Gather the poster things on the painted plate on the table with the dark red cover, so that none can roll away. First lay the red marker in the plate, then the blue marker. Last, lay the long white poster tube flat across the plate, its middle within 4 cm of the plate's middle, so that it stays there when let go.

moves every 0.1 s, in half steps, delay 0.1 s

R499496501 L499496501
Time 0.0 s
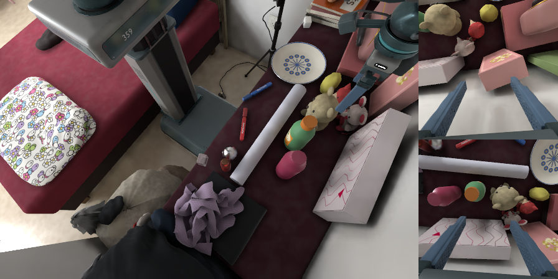C568 R567607315500600500560500580080e544544326 L624607336500600500559500580080e603544351

R486496494500502500500 L489496500499496499500
R466496483499504499500 L473496499497488500500
R441496469496506499500 L453496499496478499500
R418496458494510500500 L438494497493468499500
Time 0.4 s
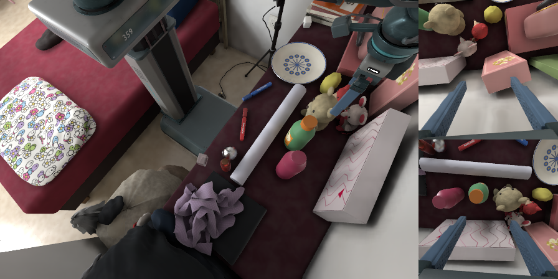C568 R563607313500600499562501579080e541544325 L621607336500600499554501584080e601544351

R407496449494512500500 L428494496492462500500
R405496448494512500500 L426496494492462500500
R407496449494514500500 L429496494493464501500
R405496448493514499500 L428496496492464503500
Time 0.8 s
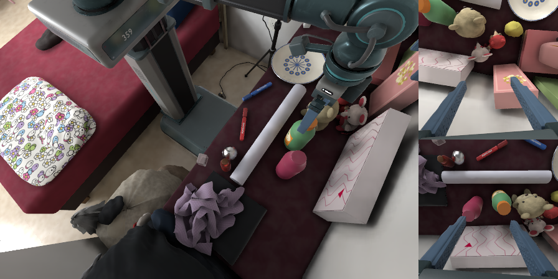C568 R543607302500600495568503573080e524544319 L606607334502600493529506595080e587544354

R404496449492514500500 L429494494492462503500
R402494451493514501500 L431494496492462503500
R405494451493516501500 L431494496490464504500
R405496451492516503500 L431494496490464504500
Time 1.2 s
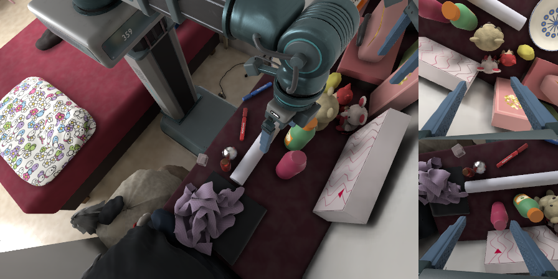C568 R522607290500600491576506565080e506544314 L591607333502599488501512599080e572544357

R402496453492516503500 L431494496492464506500
R402494456492516503500 L432494494492464508500
R401494458492516503500 L432494494492464508500
R401494458492516503500 L434494496492464508500
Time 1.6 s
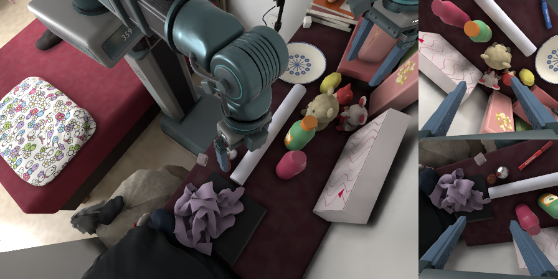C568 R499606278496599484584512553080e485544308 L574606331502598481470519594080e555544361

R398494460493516504500 L432494497490464510500
R398494463493516504500 L432492494490464510500
R398494466492516506500 L434492496490464510500
R397492468492518506500 L434492496492464511500
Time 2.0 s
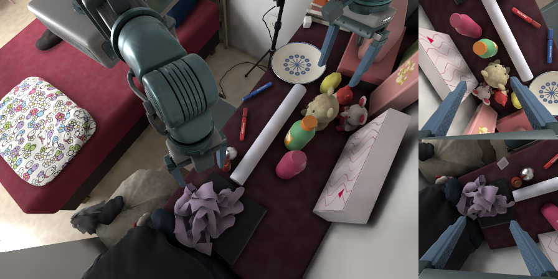C568 R480606271492598481589515543080e473544305 L561605330501597475448522583080e546544364

R395492469492518506500 L435492497493464513500
R394492473492518506500 L434492496492466514500
R394492476493516507500 L434492496492466514500
R394492479493516507500 L436492496492466514500
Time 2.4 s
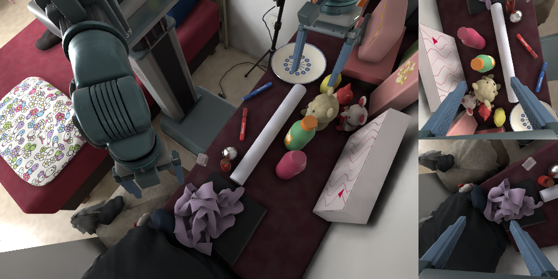C568 R454605263485596477593522529080e454544302 L545604328499595469424519562080e531544368

R394492482493518507500 L436492496493466516500
R393492486493518507500 L436492499492466517500
R393492489494518508500 L436492496493466518500
R391490493494518508500 L436492496493466518500
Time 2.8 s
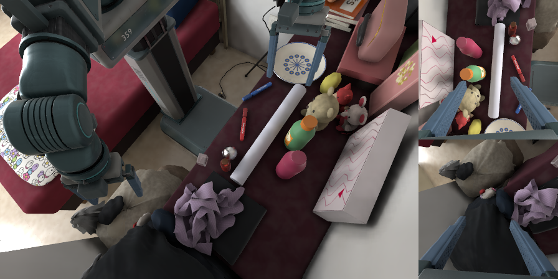C568 R434604260478594475595526517080e444544301 L533603327497593464410513542080e523544370

R393490497494518508500 L442490496494470517500
R391490501496518510500 L451492499496476516500
R400490504497516508500 L463494500496480513500
R415490506496514507500 L473494501497486508500
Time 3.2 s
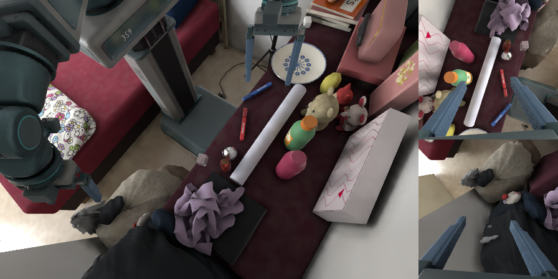C568 R407602259469592476595533502080e427544300 L521602326494591459402502520080e513544374

R435492506497510506500 L484496501499492504500
R455492506499508504500 L494496500500498503500
R475494506
R490496504500502503500
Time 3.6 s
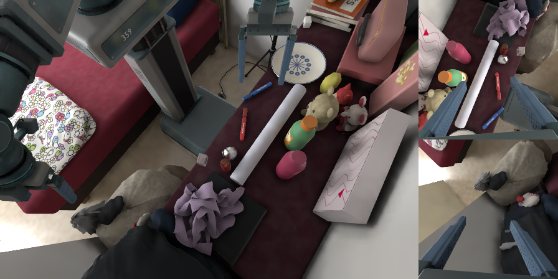C568 R397601260465591476594535496080e421544300 L519601325493591459401500516080e511544374

hold
hold
L500498503
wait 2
L500498506
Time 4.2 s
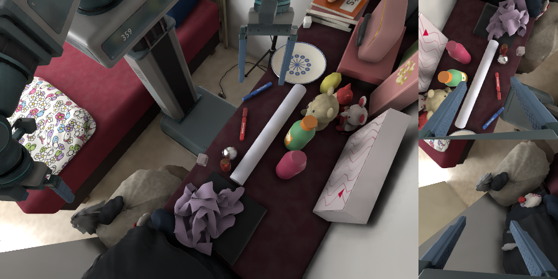C568 R396601260464590477593536496080e420544300 L519601325493591459401500517080e511544374

hold
hold
hold
L483498497500500500460
L465498493499498501460
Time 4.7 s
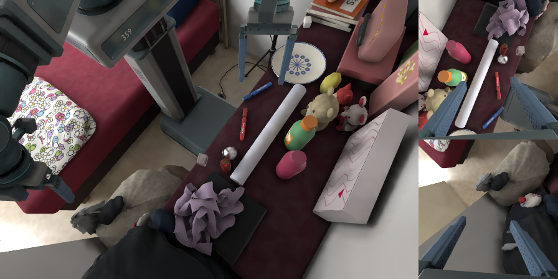C568 R396601260464590477593536496080e420544300 L518601326493591459401500517080e510544374

L456498490497498500460
L459498493
L475498497500500500467
hold
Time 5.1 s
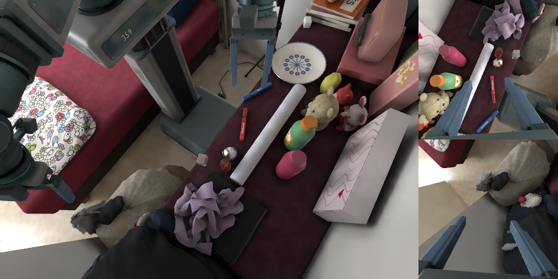C568 R396601260464590477593536496080e421544300 L510601324494590458401500516051e505544373

hold
hold
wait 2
R500498503 L500498503
R500504503e500508500 L500504503e500508500
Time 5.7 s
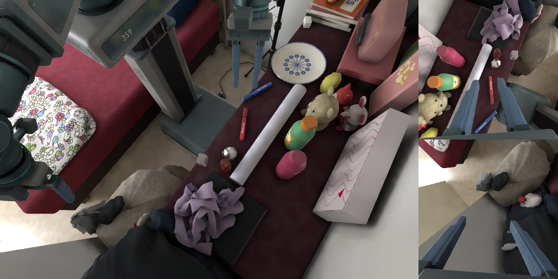C568 R396601260464590477593536496080e421544300 L509601323493590458401500516033e504544373

R500514503e500518500 L500514503e500518500
R501524501e500528500 L501526501e500528500
R500534500e500536500 L501534501e500536500
R499540501e499542499 L501540501e500542500
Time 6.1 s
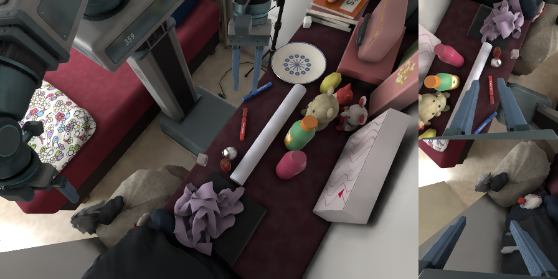C568 R396607260464590477593536496080e421550300 L509607323493591458401500516033e504550373

R500548503e496544499 L500548503e500544497
R500554503e494544497 L500554503e500544492
R501554501e496544496 L499554501e500544494
R501552501e499544499 L499552501e500544497
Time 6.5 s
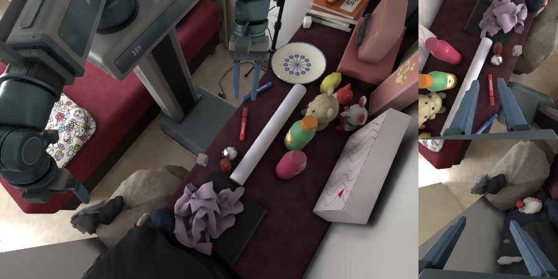C568 R396616260465591478594535496080e420557299 L509616323494591459401500516033e504557373

R501550501e500544500 L500550503e500544500
R500552503e497544500 L500552503e501544499
R500552503e497544500 L500552503e501544499
R500552503e500544500 L500552503e501544499
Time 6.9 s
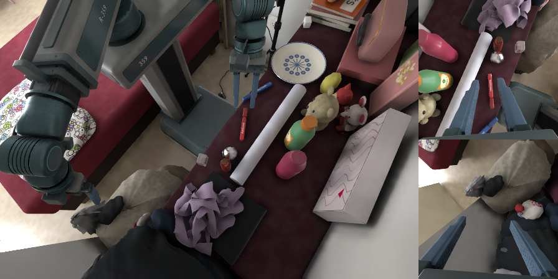C568 R396627260466591478594534496080e420570299 L509627323494591460401500516033e504570372

R501550501e500544500 L501552501e501544499
R501550501e500544500 L501552501e501544499
R500552503e499544499 L500552503e500544500
R500550503e497544500 L499550501e500544500
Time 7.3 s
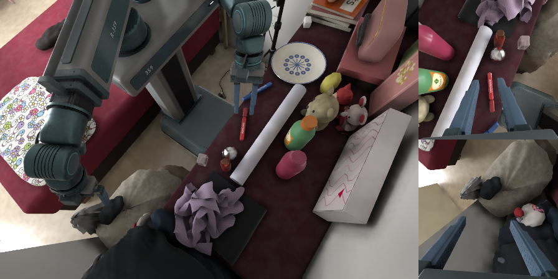C568 R396636260465591478594535496080e420577299 L509636323494591460401500516033e504577372

R499550501e499544499 L499550501e500544500
R500550500e499544499 L501550501e500544500
R501552501e499544499 L501552501e501544499
R501552501e499544499 L500552503e500544497
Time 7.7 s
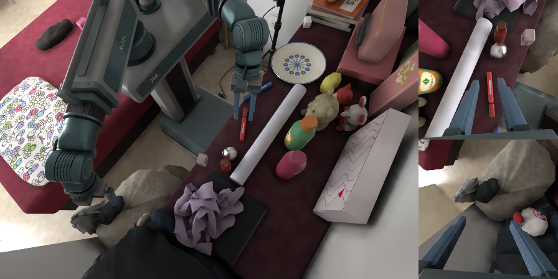C568 R396647260466591478594535496080e420590299 L509647323494591460401500516033e504590372

R500552503e499544499 L500552503e500544500
R500550503e499544501 L500550503e500544500
R500550503e500544500 L500550500e500544500
R501550501e499544499 L499552501e501544499
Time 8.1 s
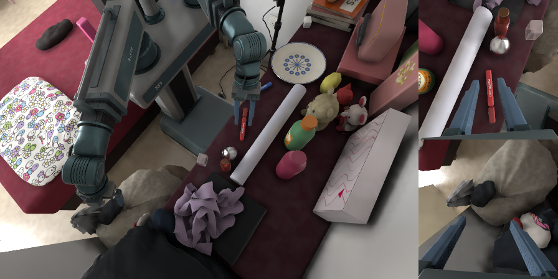C568 R396656260465591478594535496080e420597299 L509656324494591459401500516033e504597372

R501550501e499544499 L500550503e500544500
R499546501e500544500 L500546503e500544503
R499538501e503544503 L501540501e501544507
R501528501e504534504 L501528501e501534504
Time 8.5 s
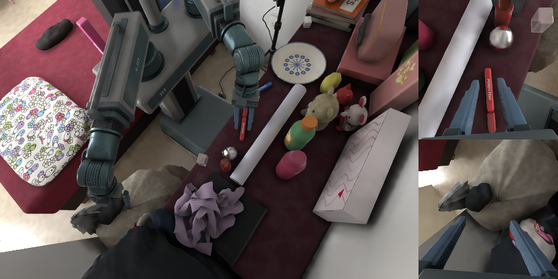C568 R396667260464591477593536496080e420610300 L509667324493591458401500516033e504610373

R501514501e501518501 L501514501e500518503
R500504503e500506500 Le500506500
Re499502501 L500498503
R500498503 L500498503
hold
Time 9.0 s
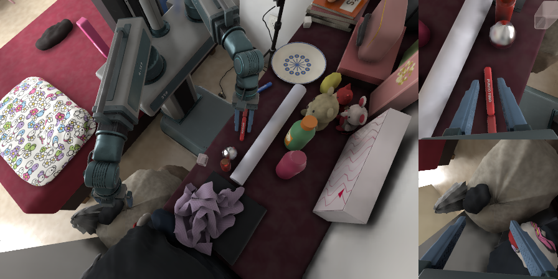C568 R396669260464590477593536496080e420612300 L509669324493590458401500516033e504612373

L500498500
hold
hold
R500500503 L500500503
R500502503 L500502503
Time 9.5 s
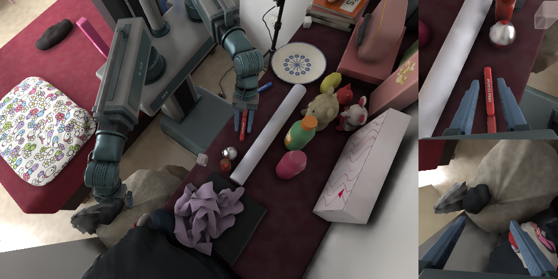C568 R396669260464590477593536496080e420612300 L509669323493591458401500516033e504612373

R500504500 L501504501
R500504500 L501504501
R501506501 L499506501
R500506503 L499506501
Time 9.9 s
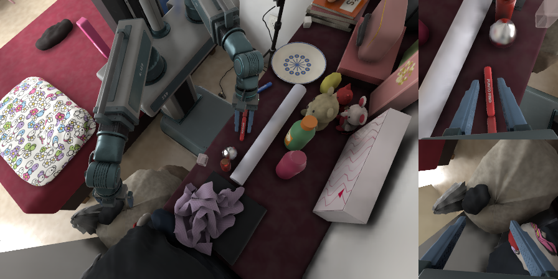C568 R396670260464590477593536496080e420613300 L509670323493591458401500516033e504613373

R500506503 L501506501
R500506503 L501506501
R501506501 L500508503
R500506500 L499506501
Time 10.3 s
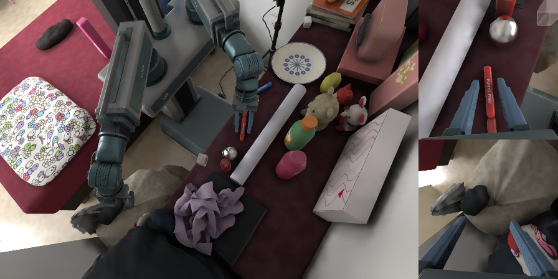C568 R396672260464590477593536496080e420615300 L509672323493591458401500516033e504615373

R500506500 L500506500
R500504503 L501504501
R500502503 L500502503
R500500503 L500500503
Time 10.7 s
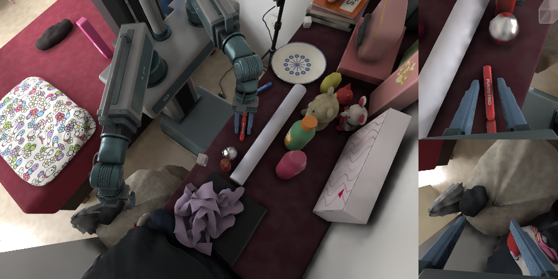C568 R396674260464590477593536496080e421617300 L509674323493591458401500516033e504617373

hold
hold
L501500501500500500467
hold
L499498501
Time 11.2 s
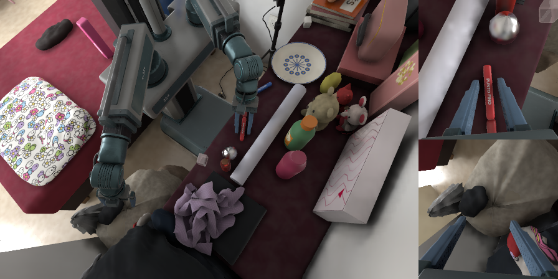C568 R396674260464590477593536496080e420617300 L509674324493591458401500516033e504617373

R500498500
hold
hold
hold
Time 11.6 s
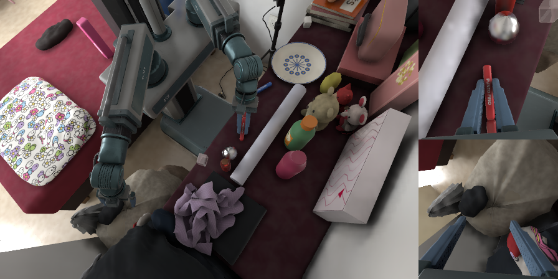C568 R396674260464590477593536496080e420617300 L509674323493591458401500516014e504617373

hold
R500496503 L501496501
R500484503e500488503 L501484501e501488501
R501468501e500470500 L500468503e501470501
R501452501e501460501 L500454503e500460503
R500446503e503456503 L500446503e500456506
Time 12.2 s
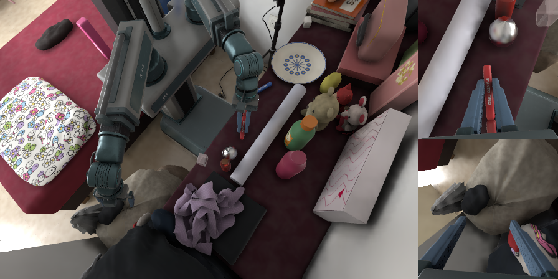C568 R396669260464590477593536496080e421612300 L509669324493591458401500516014e504612373

R499448501e500456503 L500446500e501456504
R500454500e497456497 L500454500e500456497
R501470501e499470499 L501470501e500470497
R500488503 L500488503
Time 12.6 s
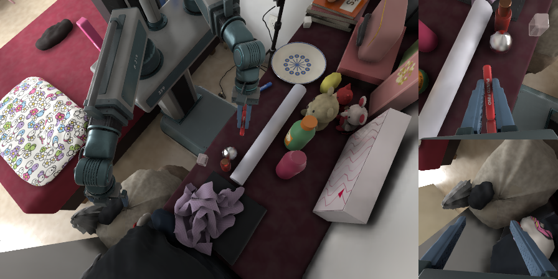C568 R396660260464590477593536496080e421603300 L509660323493591458401500516014e504603373

hold
hold
hold
L518498513500504500500
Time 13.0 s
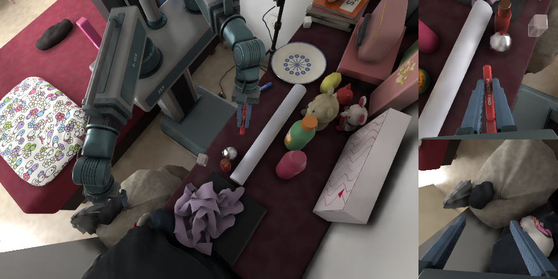C568 R396660260464590477593536496080e420603300 L509660324493591458401500516014e504603373

L540498528500510500500
L562498545500514500500
L575498558500516500500
L579498568500516500500
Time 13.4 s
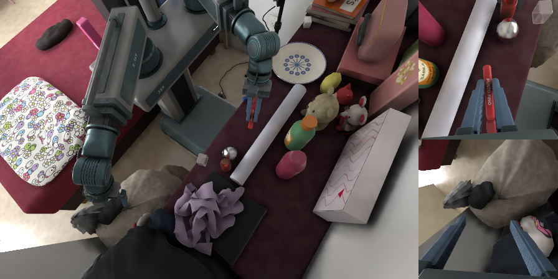C568 R396660260464590477593536496080e420603300 L521660332489590459403500525014e515603380

L578498572500516500500
L572500575501516499500
L569500578501516499500
L565500582501516499500
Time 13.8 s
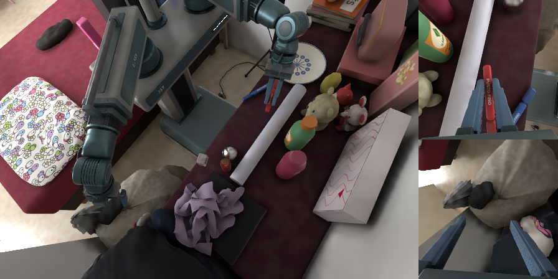C568 R396660260464590477593536496080e420603300 L536660346485590460406500535014e526603388

L562500585501516499500
L559500588501516499500
L555500589500516500500
L550500592500516500500
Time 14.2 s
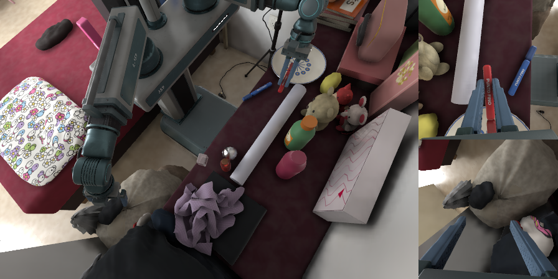C568 R396660260464590477593536496080e420603300 L549660365480590462411500546014e539603401

L545500593501516499500
L537500585501514499500
L527500572503512500500
L517500554503510500500
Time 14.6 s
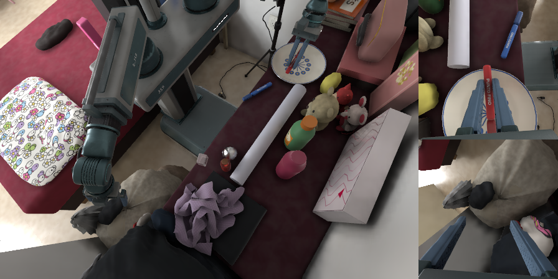C568 R396660260464590477593536496080e420603300 L558660384476590464417501556014e548603415

L511500537
L506498520500504500500
L501498507500502500500
hold
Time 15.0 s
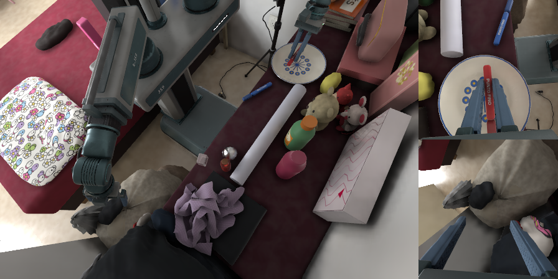C568 R396660260464590477593536496080e420603300 L560660391475590465420500560014e552603420

hold
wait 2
R500504500 L500504500
R500516500e500518500 L500516500e500518500
R499532501e499532501 L500532500e499532499
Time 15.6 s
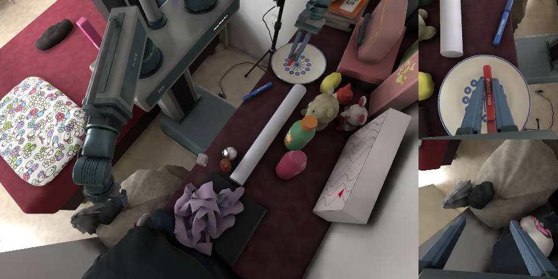C568 R396661260464590477593536496080e420605300 L560661391475591466420500559014e552605420

R499544501e497542500 L499544501e499542499
R500546500e499544499 L499546501e497544500
R501538501e501540501 L500538500e500540500
R500522503e501526501 L500522500e501526501
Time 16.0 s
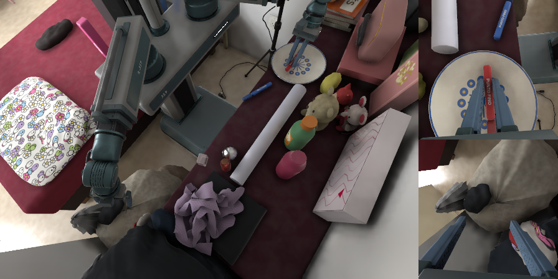C568 R396670260464590477593536496080e420614300 L560670391475591466420500559014e552614420

hold
hold
hold
R500498500
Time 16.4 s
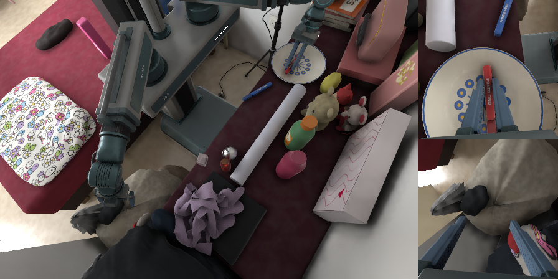C568 R396672260464590477593536496080e421615300 L560672391475590465419500559014e552615420

hold
L499498501500500500511
hold
hold
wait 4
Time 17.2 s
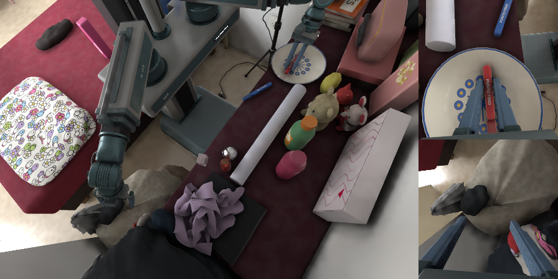C568 R396672260464590477593536496080e421615300 L560672391475590465419500559024e552615420

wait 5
L500498500
hold
hold
hold
R499488501e500490500 L500490500e500490500
R499476501e500478500 L500476500e500478500
R499468501e500470500 L499468501e500470500
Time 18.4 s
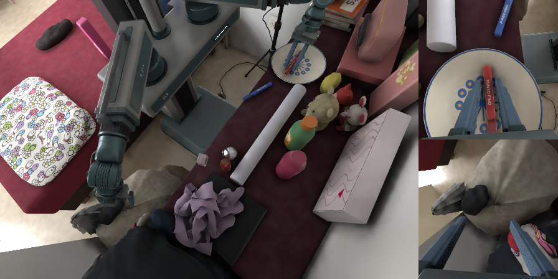C568 R396670260464590477593536496080e420613300 L560670390475590466419500559025e552613420

R500474500e500476500 L500474503e500476500
hold
R501496501
hold
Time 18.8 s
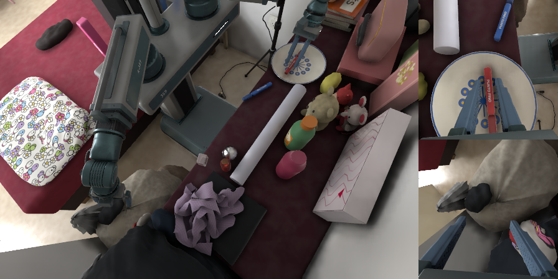C568 R396667260464590477593536496080e421610300 L560667390475590466419500559025e552610420

hold
L482498487500506500508
L462498473501514501500
L442498462501520501500
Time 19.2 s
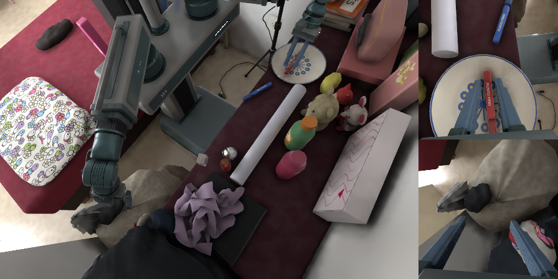C568 R397667260464590477593536496080e421610300 L556667387473591467423499563025e549610417

L431498453501524501500
L426498449503526503500
L425498448503528503500
L426496449503528503500
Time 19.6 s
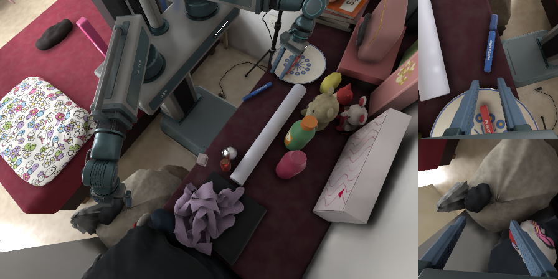C568 R396667260464590477593536496080e421610300 L543667378467591474434497575033e543610408

L428496451501526501500
R499498501 L442496462501520501500
L460496475500514503500
L482496487
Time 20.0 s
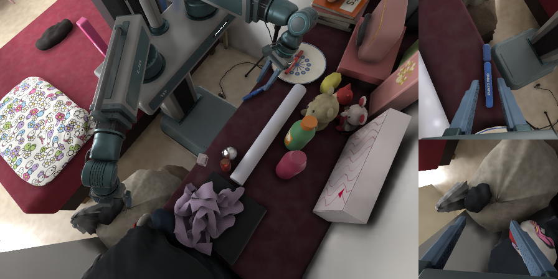C568 R396667260464590477593536496080e420610300 L528667368462591483449495586033e533610395

L494498497499502501500
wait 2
L500498503500500500500
L500500503
R500500500
R500502500 L501502501
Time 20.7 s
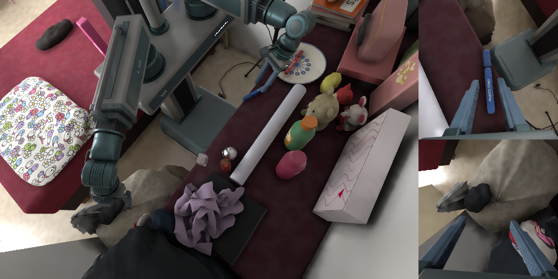C568 R396667260464590477593536496080e420610300 L527667367461591483450495586033e533610395

R500504503 L500504500
R500504503 L500504500
R499504501 L499504501
R500506500 L500506503
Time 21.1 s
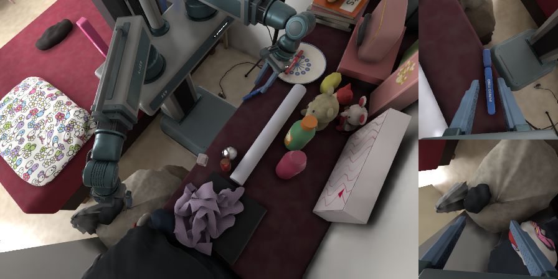C568 R396668260464590477593536496080e420611300 L527668367461591483450495586033e533611394

R501508501 L500508503
R500508503 L501508501
R499506501 L500508500
R499506501 L499506501
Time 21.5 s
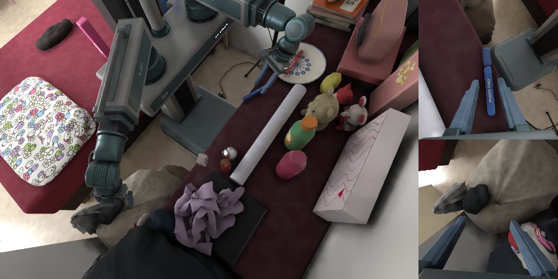C568 R396670260464590477593536496080e420613300 L528670367461591483450495586033e533613394

R500506500 L499508501
R501508501 L501508501
R501506501 L501506501
R500504503 L499504501
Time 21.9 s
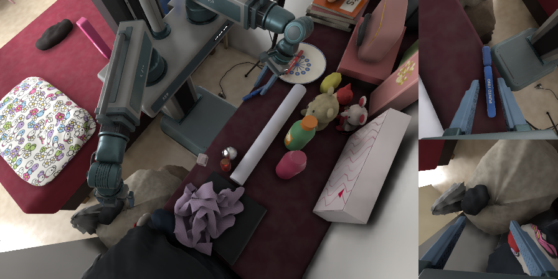C568 R396672260464590477593536496080e421615300 L527672367461591483450495586033e533615394

R499504501 L499504501
R499504501 L500504500
L501502501
hold
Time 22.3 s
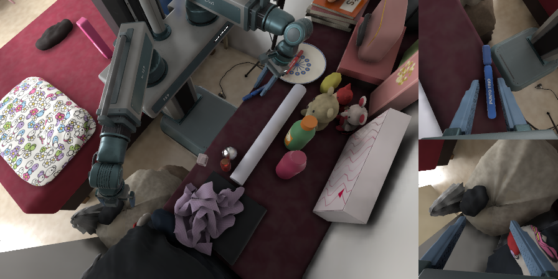C568 R396673260464590477593536496080e420616300 L527673367461591483450495586033e533616394

hold
hold
L499500501500500500467
hold
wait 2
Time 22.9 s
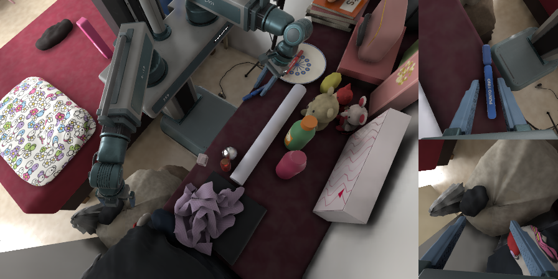C568 R396673260464590477593536496080e420616300 L527673367462591483450495586033e532616394

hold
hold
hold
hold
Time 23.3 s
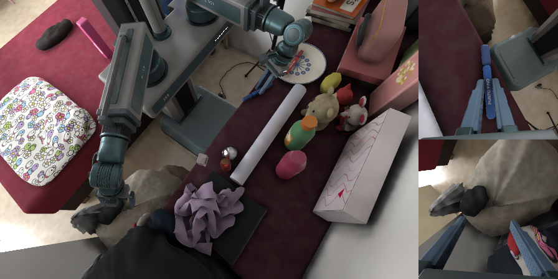C568 R396673260464590477593536496080e420616300 L527673367462591483450495586014e533616394

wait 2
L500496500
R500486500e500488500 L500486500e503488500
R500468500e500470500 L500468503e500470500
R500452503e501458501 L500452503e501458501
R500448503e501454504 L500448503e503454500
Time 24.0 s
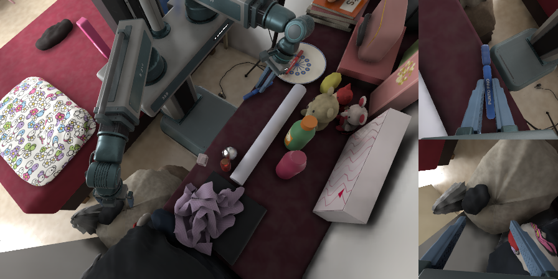C568 R396669260464590477593536496080e420613300 L527669367461591483450495586014e533613394

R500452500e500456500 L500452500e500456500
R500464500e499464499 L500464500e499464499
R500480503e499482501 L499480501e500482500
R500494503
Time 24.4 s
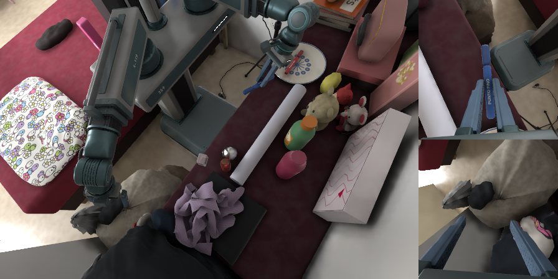C568 R396660260464590477593536496080e421603300 L527660367461591483450495586015e533603394

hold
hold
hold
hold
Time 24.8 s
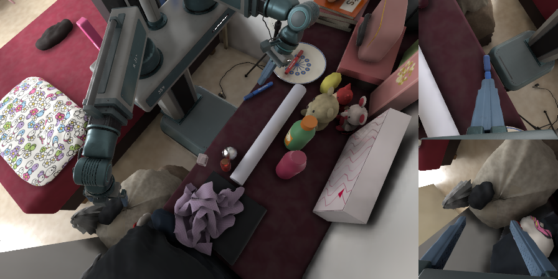C568 R396660260464590477593536496080e420604300 L527660367461591483450495586000e533604394

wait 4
L499498501500500500533
hold
hold
L501498501
hold
hold
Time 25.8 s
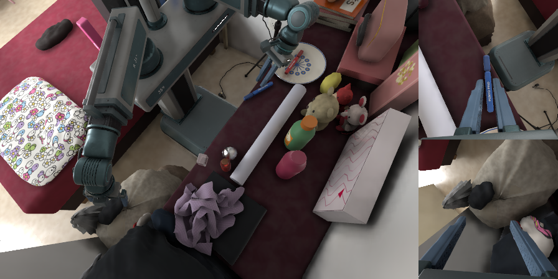C568 R396660260464590477593536496080e421604300 L527660367461591483450495586023e533604394

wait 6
L499500501
R500500503
R499502501 L500502503
R500504500 L501504501
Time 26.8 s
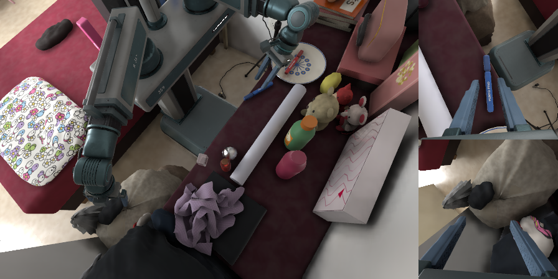C568 R396661260464590477593536496080e420604300 L527661367461591483450495586033e533604395

R500504500 L500504500
R500504503 L500504500
R500504503 L499504501
R501504501 L500506503
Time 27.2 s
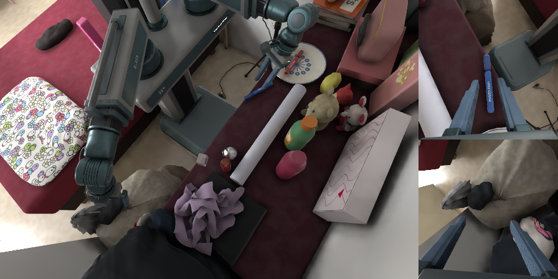C568 R396662260464590477593536496080e420605300 L527662367461591483450495586033e533605394

R500506500 L500506503
R499506501 L501506501
R499506501 L500506500
R500508503 L499508501
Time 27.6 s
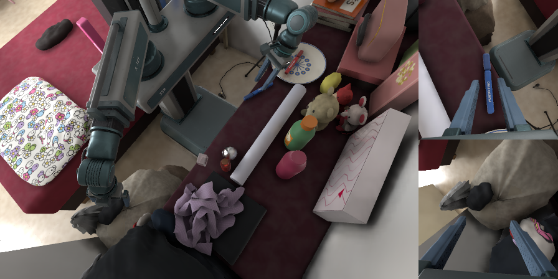C568 R396664260464590477593536496080e420607300 L527664367461591483450495586033e533607394

R501508501 L499508501
R501508501 L500508503
R499508501 L501508501
R499508501 L500508500
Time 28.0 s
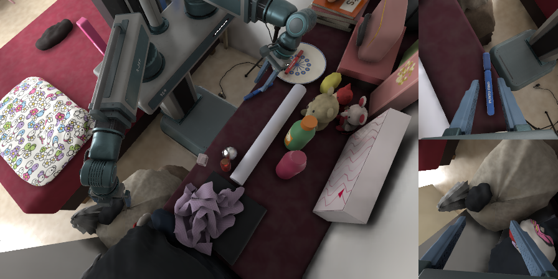C568 R397666260464590477593536496080e421609300 L527666367461591483450495586033e533609395

R500508500 L499508501
R501508501 L499508501
R500508503 L500510503
R499508501 L501508501
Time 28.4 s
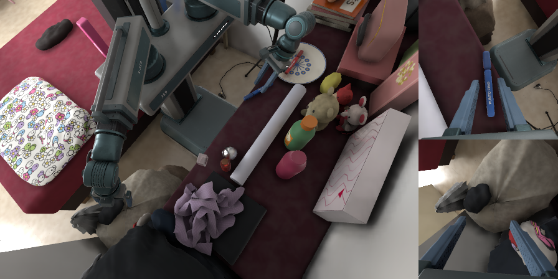C568 R397668260464590477593536496080e421612300 L527668367461591483450495586033e533612394

R500508500 L501508501
R500508500 L500508500
R500506503 L499508501
R500506503 L499506501
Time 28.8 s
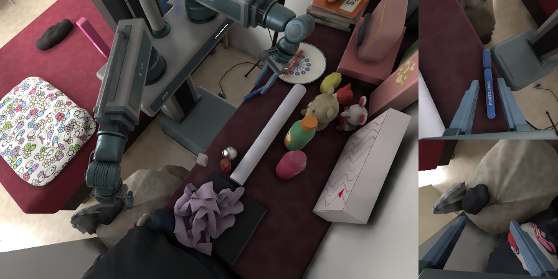C568 R396670260464590477593536496080e421614300 L527670367461591483450495586033e533614394

R499506501 L500506503
R500504500 L501506501
R500504500 L500504500
R500502503 L499504501
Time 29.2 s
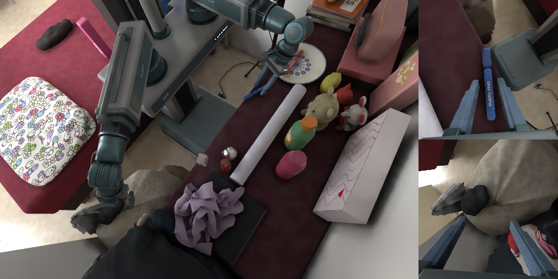C568 R396672260464590477593536496080e421615300 L527672367461591483450495586033e533615394

R500502503
R499502501 L500502503
R500502500 L500502500
hold
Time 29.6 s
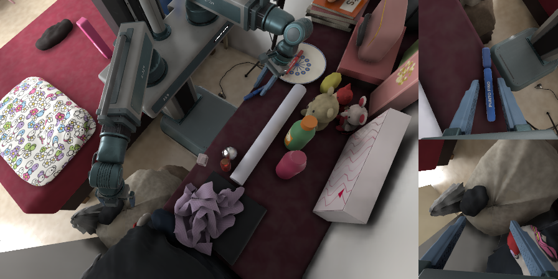C568 R396673260464590477593536496080e420616300 L527673367461591483450495586033e533616395

hold
L500498503
hold
hold
L500498500500500500467
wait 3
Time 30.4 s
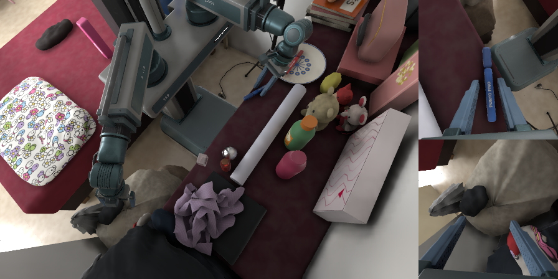C568 R396673260464590477593536496080e421616300 L527673367461591483450495586033e533616394

hold
hold
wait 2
R500496503 L500496503
R500486503e500488500 L500486503e499488501
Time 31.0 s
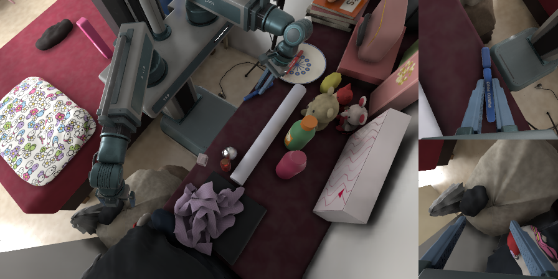C568 R396673260464590477593536496080e421616300 L527673367461591483450495586014e533616394

R499468501e500472500 L500468503e500472500
R500452500e500458500 L500454500e501458501
R500448500e501454501 L500448500e503454500
R501452501e500456500 L499452501e500456500
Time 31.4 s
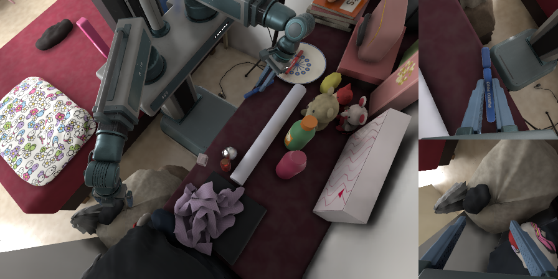C568 R396668260464590477593536496080e421611300 L527668367461591483450495586014e533611394

R500462503e499464499 L500462503e499464501
hold
hold
R500500500 L500500500
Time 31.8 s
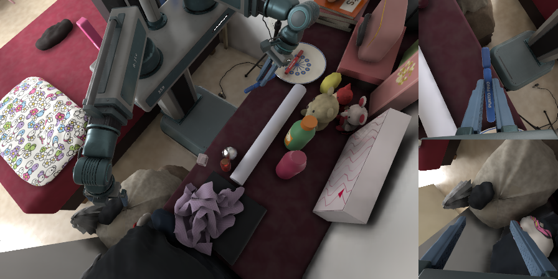C568 R396660260464590477593536496080e421604300 L527660367461591483450495586014e533604394

hold
hold
L518498513500496500500
L540498525500490500500
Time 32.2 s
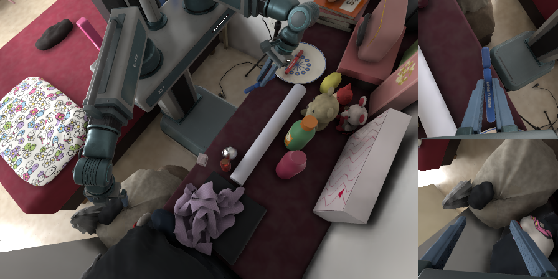C568 R396660260464590477593536496080e421604300 L528661367461591483450495586014e533604394

L561498535500484500500
L575498544500480500500
L581498547500478500500
L582498548501478499500
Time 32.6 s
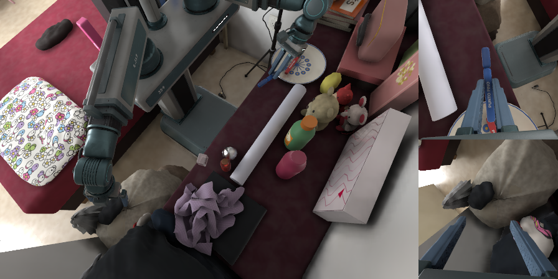C568 R396660260464590477593536496080e421604300 L544660377464590477437495578014e545604404

L581500547501478499500
L581498547501478499500
L582498548501478499500
L579498545501480499500
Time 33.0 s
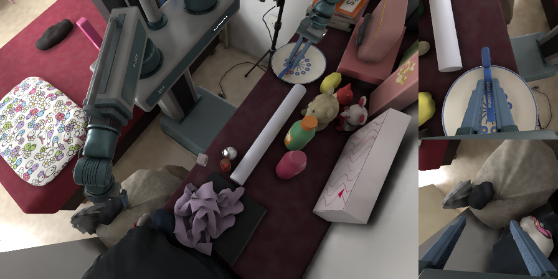C568 R396660260464590477593536496080e421604300 L559660386467590472427495568014e555604411

L564498535501484499500
L542498525501488499500
L520498514
hold
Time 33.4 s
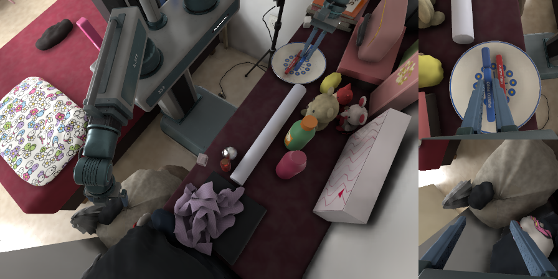C568 R397660260464590477593536496080e421604300 L572660393471590469420494559014e566604419

hold
hold
L500498500
R499508501e500510500 L500508500e499510501
R499524501e500526500 L500524500e499526501
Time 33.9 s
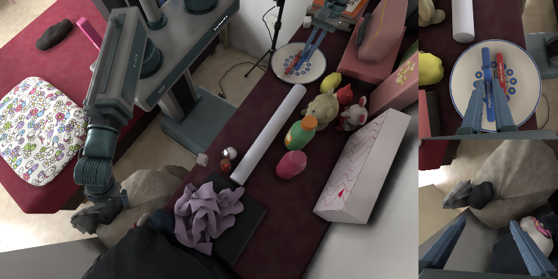C568 R397660260464590477593536496080e421604300 L572661393471591469420495559014e566604419

R499538501e499538499 L499538501e499538501
R500542500e500544500 L499542501e499544501
R500536500e500538500 L499536501e499538501
R499520501e500522500 L500520500e499522501
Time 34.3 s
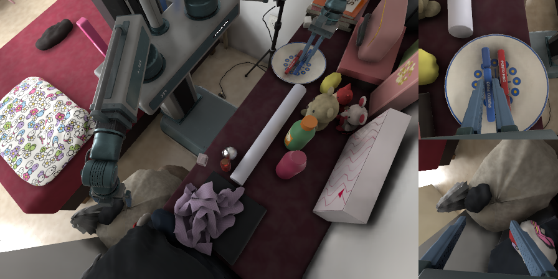C568 R396669260464590477593536496080e421613300 L572669393471591469420495559014e565613419

hold
hold
hold
R501498501
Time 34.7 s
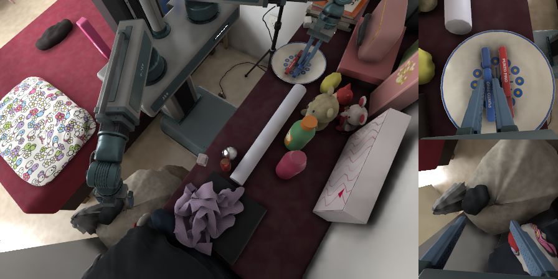C568 R396670260464590477593536496080e420614300 L572671393471591469420495559014e566614419

L499498501499500499511
hold
hold
hold
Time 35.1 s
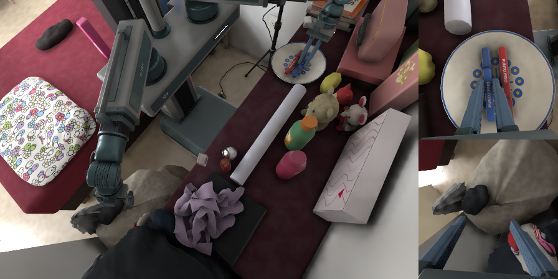C568 R397670260464590477593536496080e421614300 L572671393472591469420495559025e565614419

hold
hold
R499496501 L501496501
R499486501e500488500 L501486501e503488500
R499470501e500472500 L499470501e501472499
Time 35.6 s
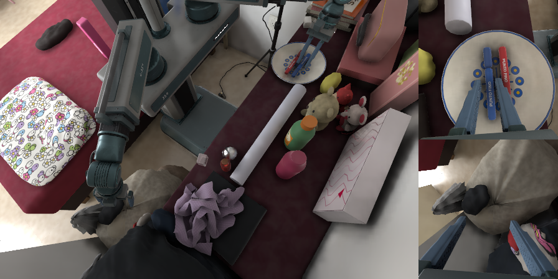C568 R396670260464590477593536496080e421613300 L572670393472591469420495559025e565613419

R500456500e500460500 L499456501e501460501
R500452500e500456500 L499452501e503456500
R500458500e500460500 L500456500e501460499
R499472501e500474500 L500472500e501474499
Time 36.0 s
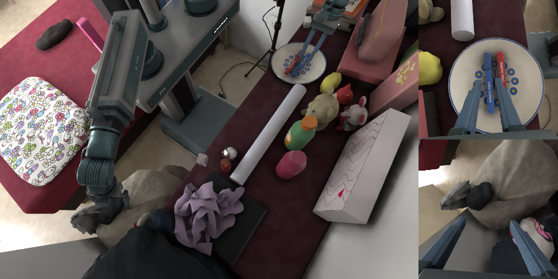C568 R397661260464590477593536496080e421604300 L572661393472591469420495559025e565604419

hold
hold
hold
L499498501
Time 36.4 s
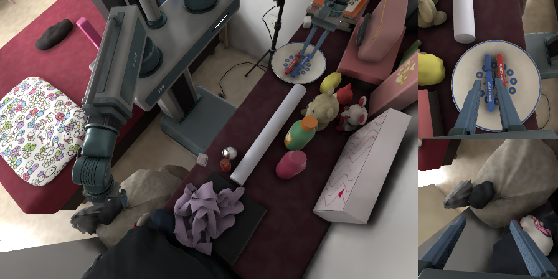C568 R396659260464590477593536496080e420603300 L572660393472591469420495559025e565603419

hold
L494498494500500500540
L484498476499500499540
L475498452499500496540
L460500429497498494540
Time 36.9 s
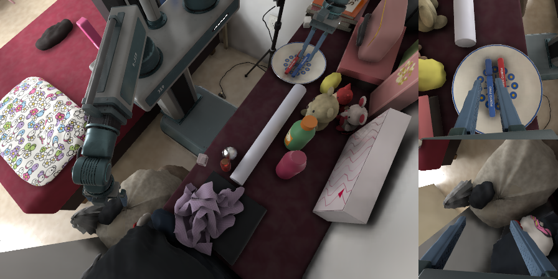C568 R396659260464590477593536496080e420603300 L569660387473591468420497559025e562603415

L453500417494498492540
L450498411494500492533
L450498411494500492500
L452498412494500492500
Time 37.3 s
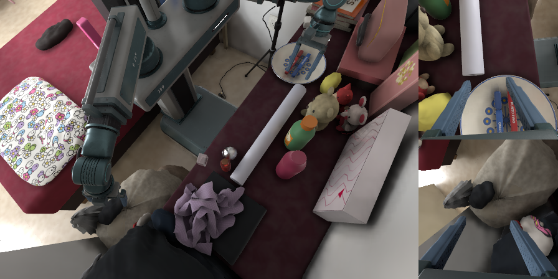C568 R396659260464590477593536496080e421603300 L560660370478591466419502559068e553603405

L453498414494500492500
L452498412494500492500
L452496412496500493500
L452496412496498493500
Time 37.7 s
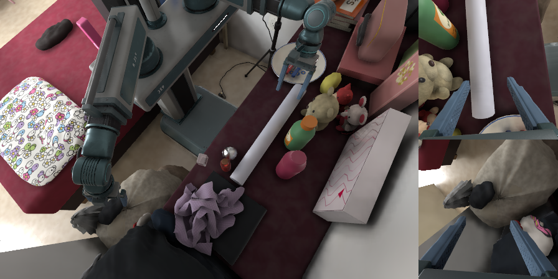C568 R396659260464590477593536496080e421603300 L548660348484592463420510559068e539603388

L453496411494498492500
L452494412494500492500
L455494418494500492500
L460494429494500494500
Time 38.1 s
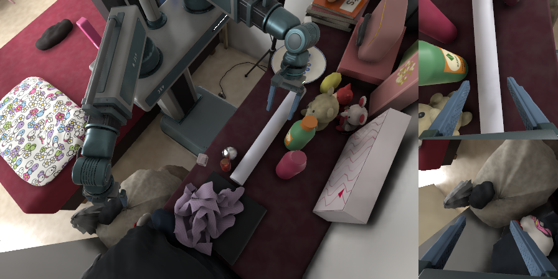C568 R396659260464590477593536496080e421603300 L539660331490591461420516558068e531603377

L469496443496500496500
L479496462497500497500
L486496477
L494496492
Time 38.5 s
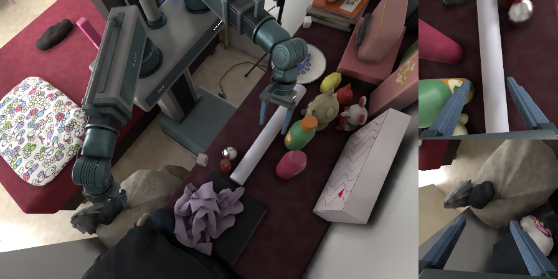C568 R396659260464590477593536496080e421603300 L533660319493591459421520557068e524603367

hold
hold
hold
L500498503
R500506503e500510500 L500508503e500510500
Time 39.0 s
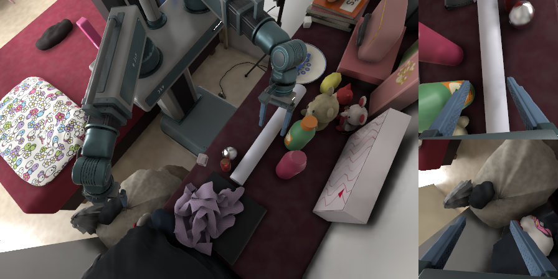C568 R396659260464590477593536496080e420603300 L533660319493591458421520557068e524603367

R500522503e500526500 L501524501e500526500
R501538501e499538499 L500538500e499538499
R500544500e497544497 L500544500e499544499
R500542500e500544500 L500542503e499544501
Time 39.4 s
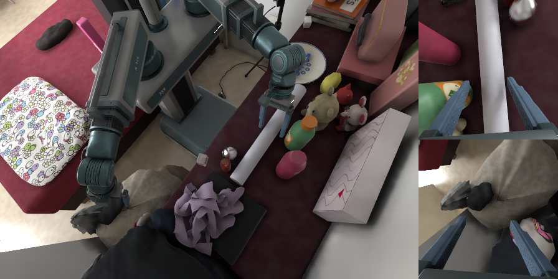C568 R396666260464590477593536496080e420610300 L533666319493591458421520557068e524610366

R500530503e500532500 L500530503e499532501
hold
hold
L500496503500500500479
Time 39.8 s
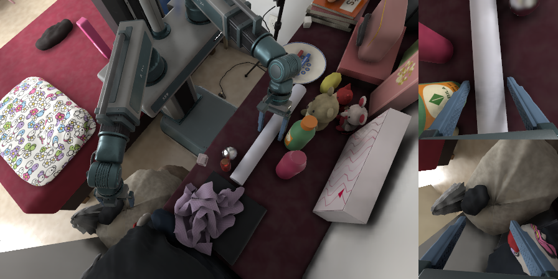C568 R396671260464590477593536496080e421614300 L533671319493591458421520557068e524614367

hold
hold
hold
hold
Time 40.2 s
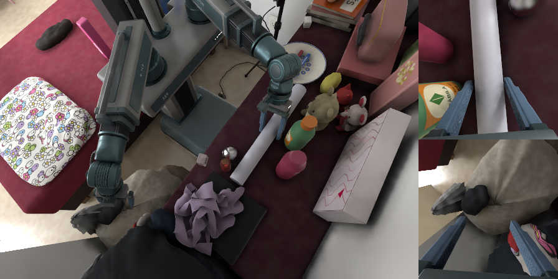C568 R396671260464590477593536496080e421614300 L533671319493591459421520557049e524614367

L500498500499500499495
hold
hold
L500498503
R500492500 L500492503
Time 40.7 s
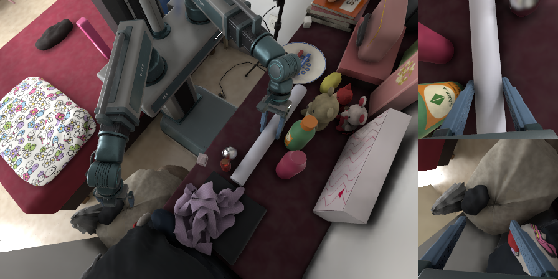C568 R396671260464590477593536496080e421614300 L533671319493591458421521557048e524614367

R500478500e500480500 L500478503e501480499
R500460503e500466500 L499462501e501466499
R500450503e501456501 L499450501e501456501
R500448503e501454501 L500448503e501454501
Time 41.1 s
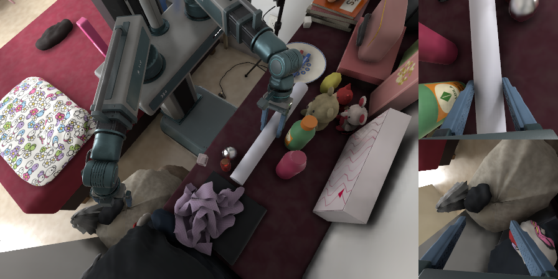C568 R396666260464590477593536496080e421610300 L533666319493591458421521557048e524610367

R499454501e499456499 L501456501e501456499
R499468501e499470499 L501470501e501470496
hold
R501498501
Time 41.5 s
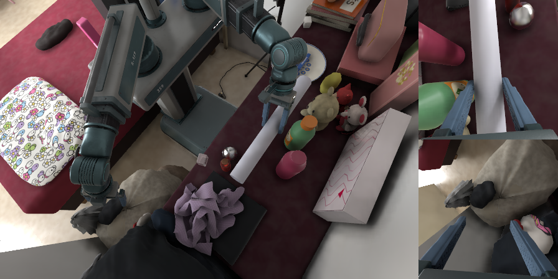C568 R396658260464590477593536496080e420601300 L533658319493591458421521557048e524601367

hold
L499498501
hold
L504498510
L517498525501500501500
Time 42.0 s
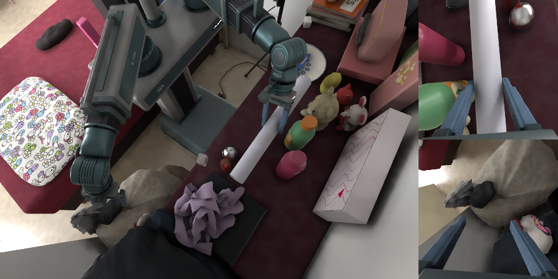C568 R396658260464590477593536496080e421601300 L533658319493591458421521557048e524601367

L531498545
L542498568
L550498583501500501500
L550498589
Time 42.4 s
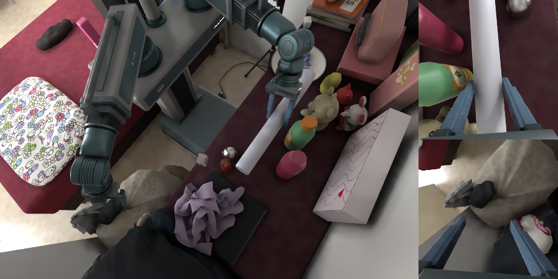C568 R396658260464590477593536496080e421601300 L540658331492591458421520558048e531601378

L550498589501500501500
L547500592
L545500593503500500500
L542500593503500500500
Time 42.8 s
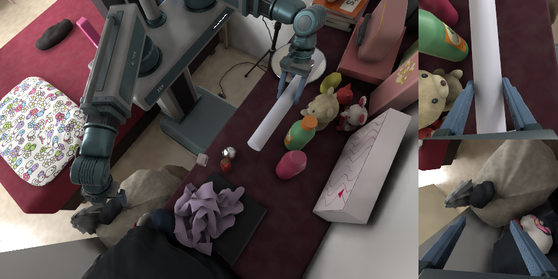C568 R396658260464590477593536496080e421601300 L550658348491591459420518558048e536601390

L541500595
L541500595501500501500
L538500595503500503500
L537500596
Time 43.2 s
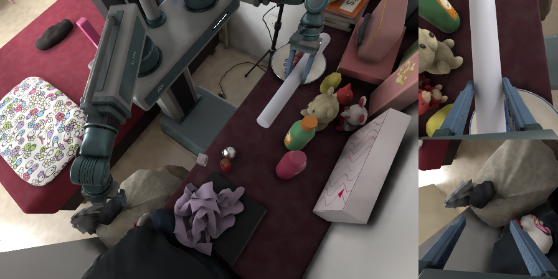C568 R396658260464590477593536496080e421601300 L560658371490591460420517558048e545601410

L534500591503500500500
L530500581
L523500565
L516498547
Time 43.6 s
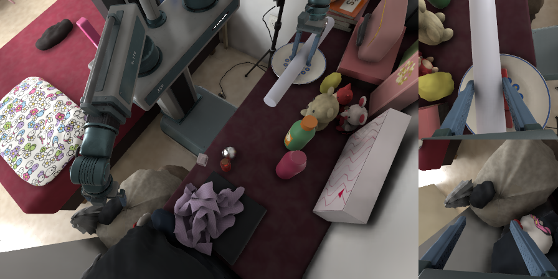C568 R396658260464590477593536496080e421601300 L566659389490591460420516558048e549601423

L510498530501500501500
hold
hold
L499498501
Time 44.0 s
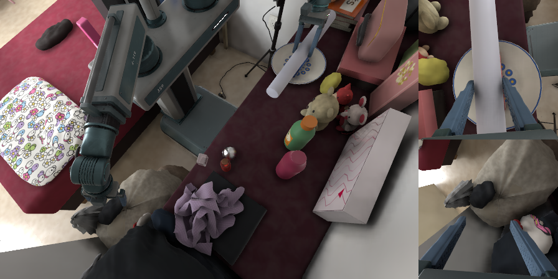C568 R397658260464590477593536496080e421601300 L568659394489591461420515558048e551601425

hold
hold
hold
R499506501e500508500 L500506500e500508500
R499520501e500522500 L500520500e500522500
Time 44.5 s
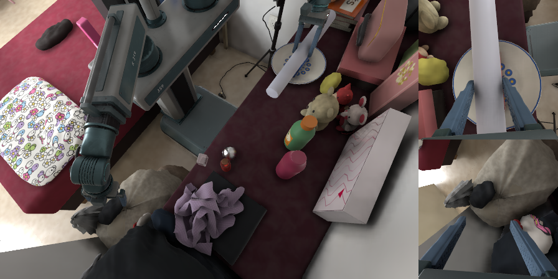C568 R397658260464590477593536496080e421601300 L568659395489591461420515558048e551601425

R500530500e500532500 L500530500e500532500
R500530500e500532500 L499530501e500532500
R499520501e500522500 L499520501e500522500
hold
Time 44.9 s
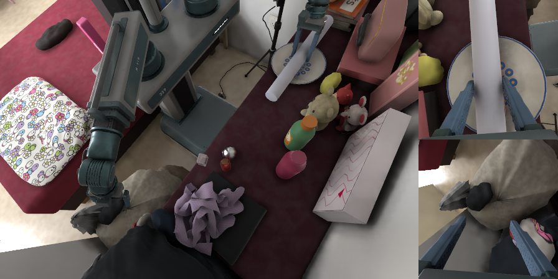C568 R396664260464590477593536496080e421607300 L568665394489591461420515558048e551607425

L501498501
R501496501
hold
L501498501501500499522
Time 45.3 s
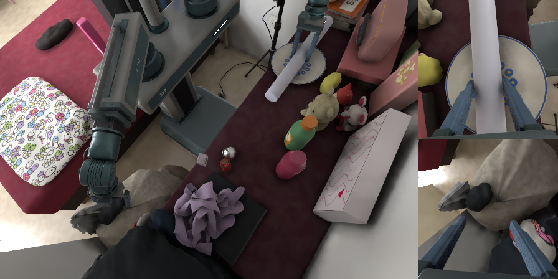C568 R396665260464590477593536496080e420608300 L568665395489591461420515558048e551608425

hold
R500498500 L500498500
hold
hold
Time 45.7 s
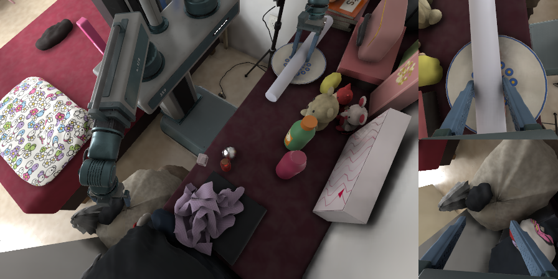C568 R396665260464590477593536496080e420608300 L568665394489592461420515559049e551608425

hold
hold
hold
hold
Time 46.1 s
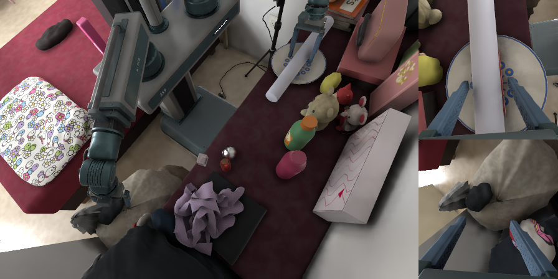C568 R396665260464590477593536496080e420608300 L568665394489592461420515559070e551608425

hold
hold
R499490501e500492500 L499488501e501492501
R499474501e500476500 L499474501e501476501
R501458501e501462501 L500458503e501462501
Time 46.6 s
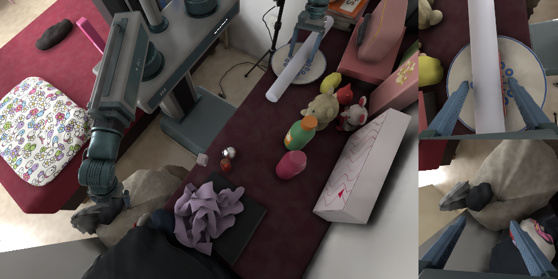C568 R396663260464590477593536496080e420607300 L568664394489592461420515559070e550607425

R501446501e504456504 L501446501e503456506
R499442501e504456504 L500440500e503456506
R499442501e504456504 L500440500e503456506
R500444500e501456501 L499444501e500456503
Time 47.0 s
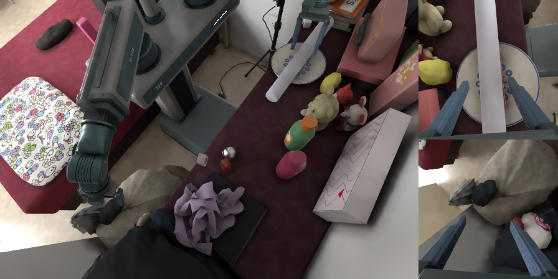C568 R396653260463590476593537495080e421598300 L568654394489591460420516558070e551598426

R500444500e501456501 L499444501e501456501
R499446501e500456500 L499444501e501456501
R499448501e497456500 L500448500e500456500
R499458501e494456497 L500458500e500456494
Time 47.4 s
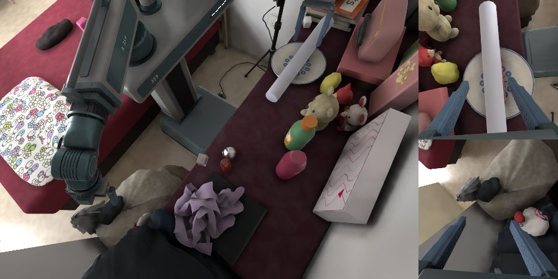C568 R396642260463590476593537495080e421585300 L568643394489591460420516558070e551585426

R499474501e496472496 L500474500e499472496
L499490501500500500500
R501500501
hold
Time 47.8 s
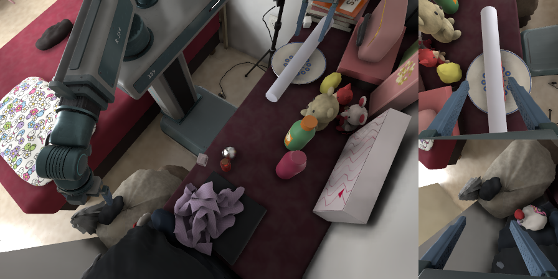C568 R396639260464590477593536496080e420582300 L568639394489592461420515559070e551582425

hold
hold
hold
hold
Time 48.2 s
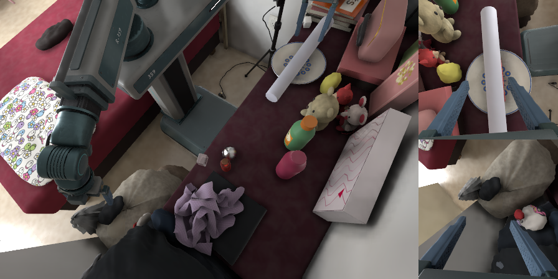C568 R397639260464590477593536496080e421582300 L568639394489592461420515559070e550582425

hold
hold
hold
hold
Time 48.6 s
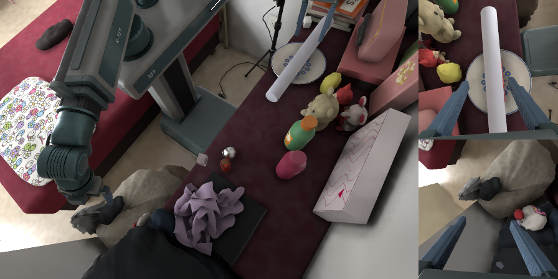C568 R397639260464590477593536496080e421582300 L568639394489592461420515558070e550582425

done
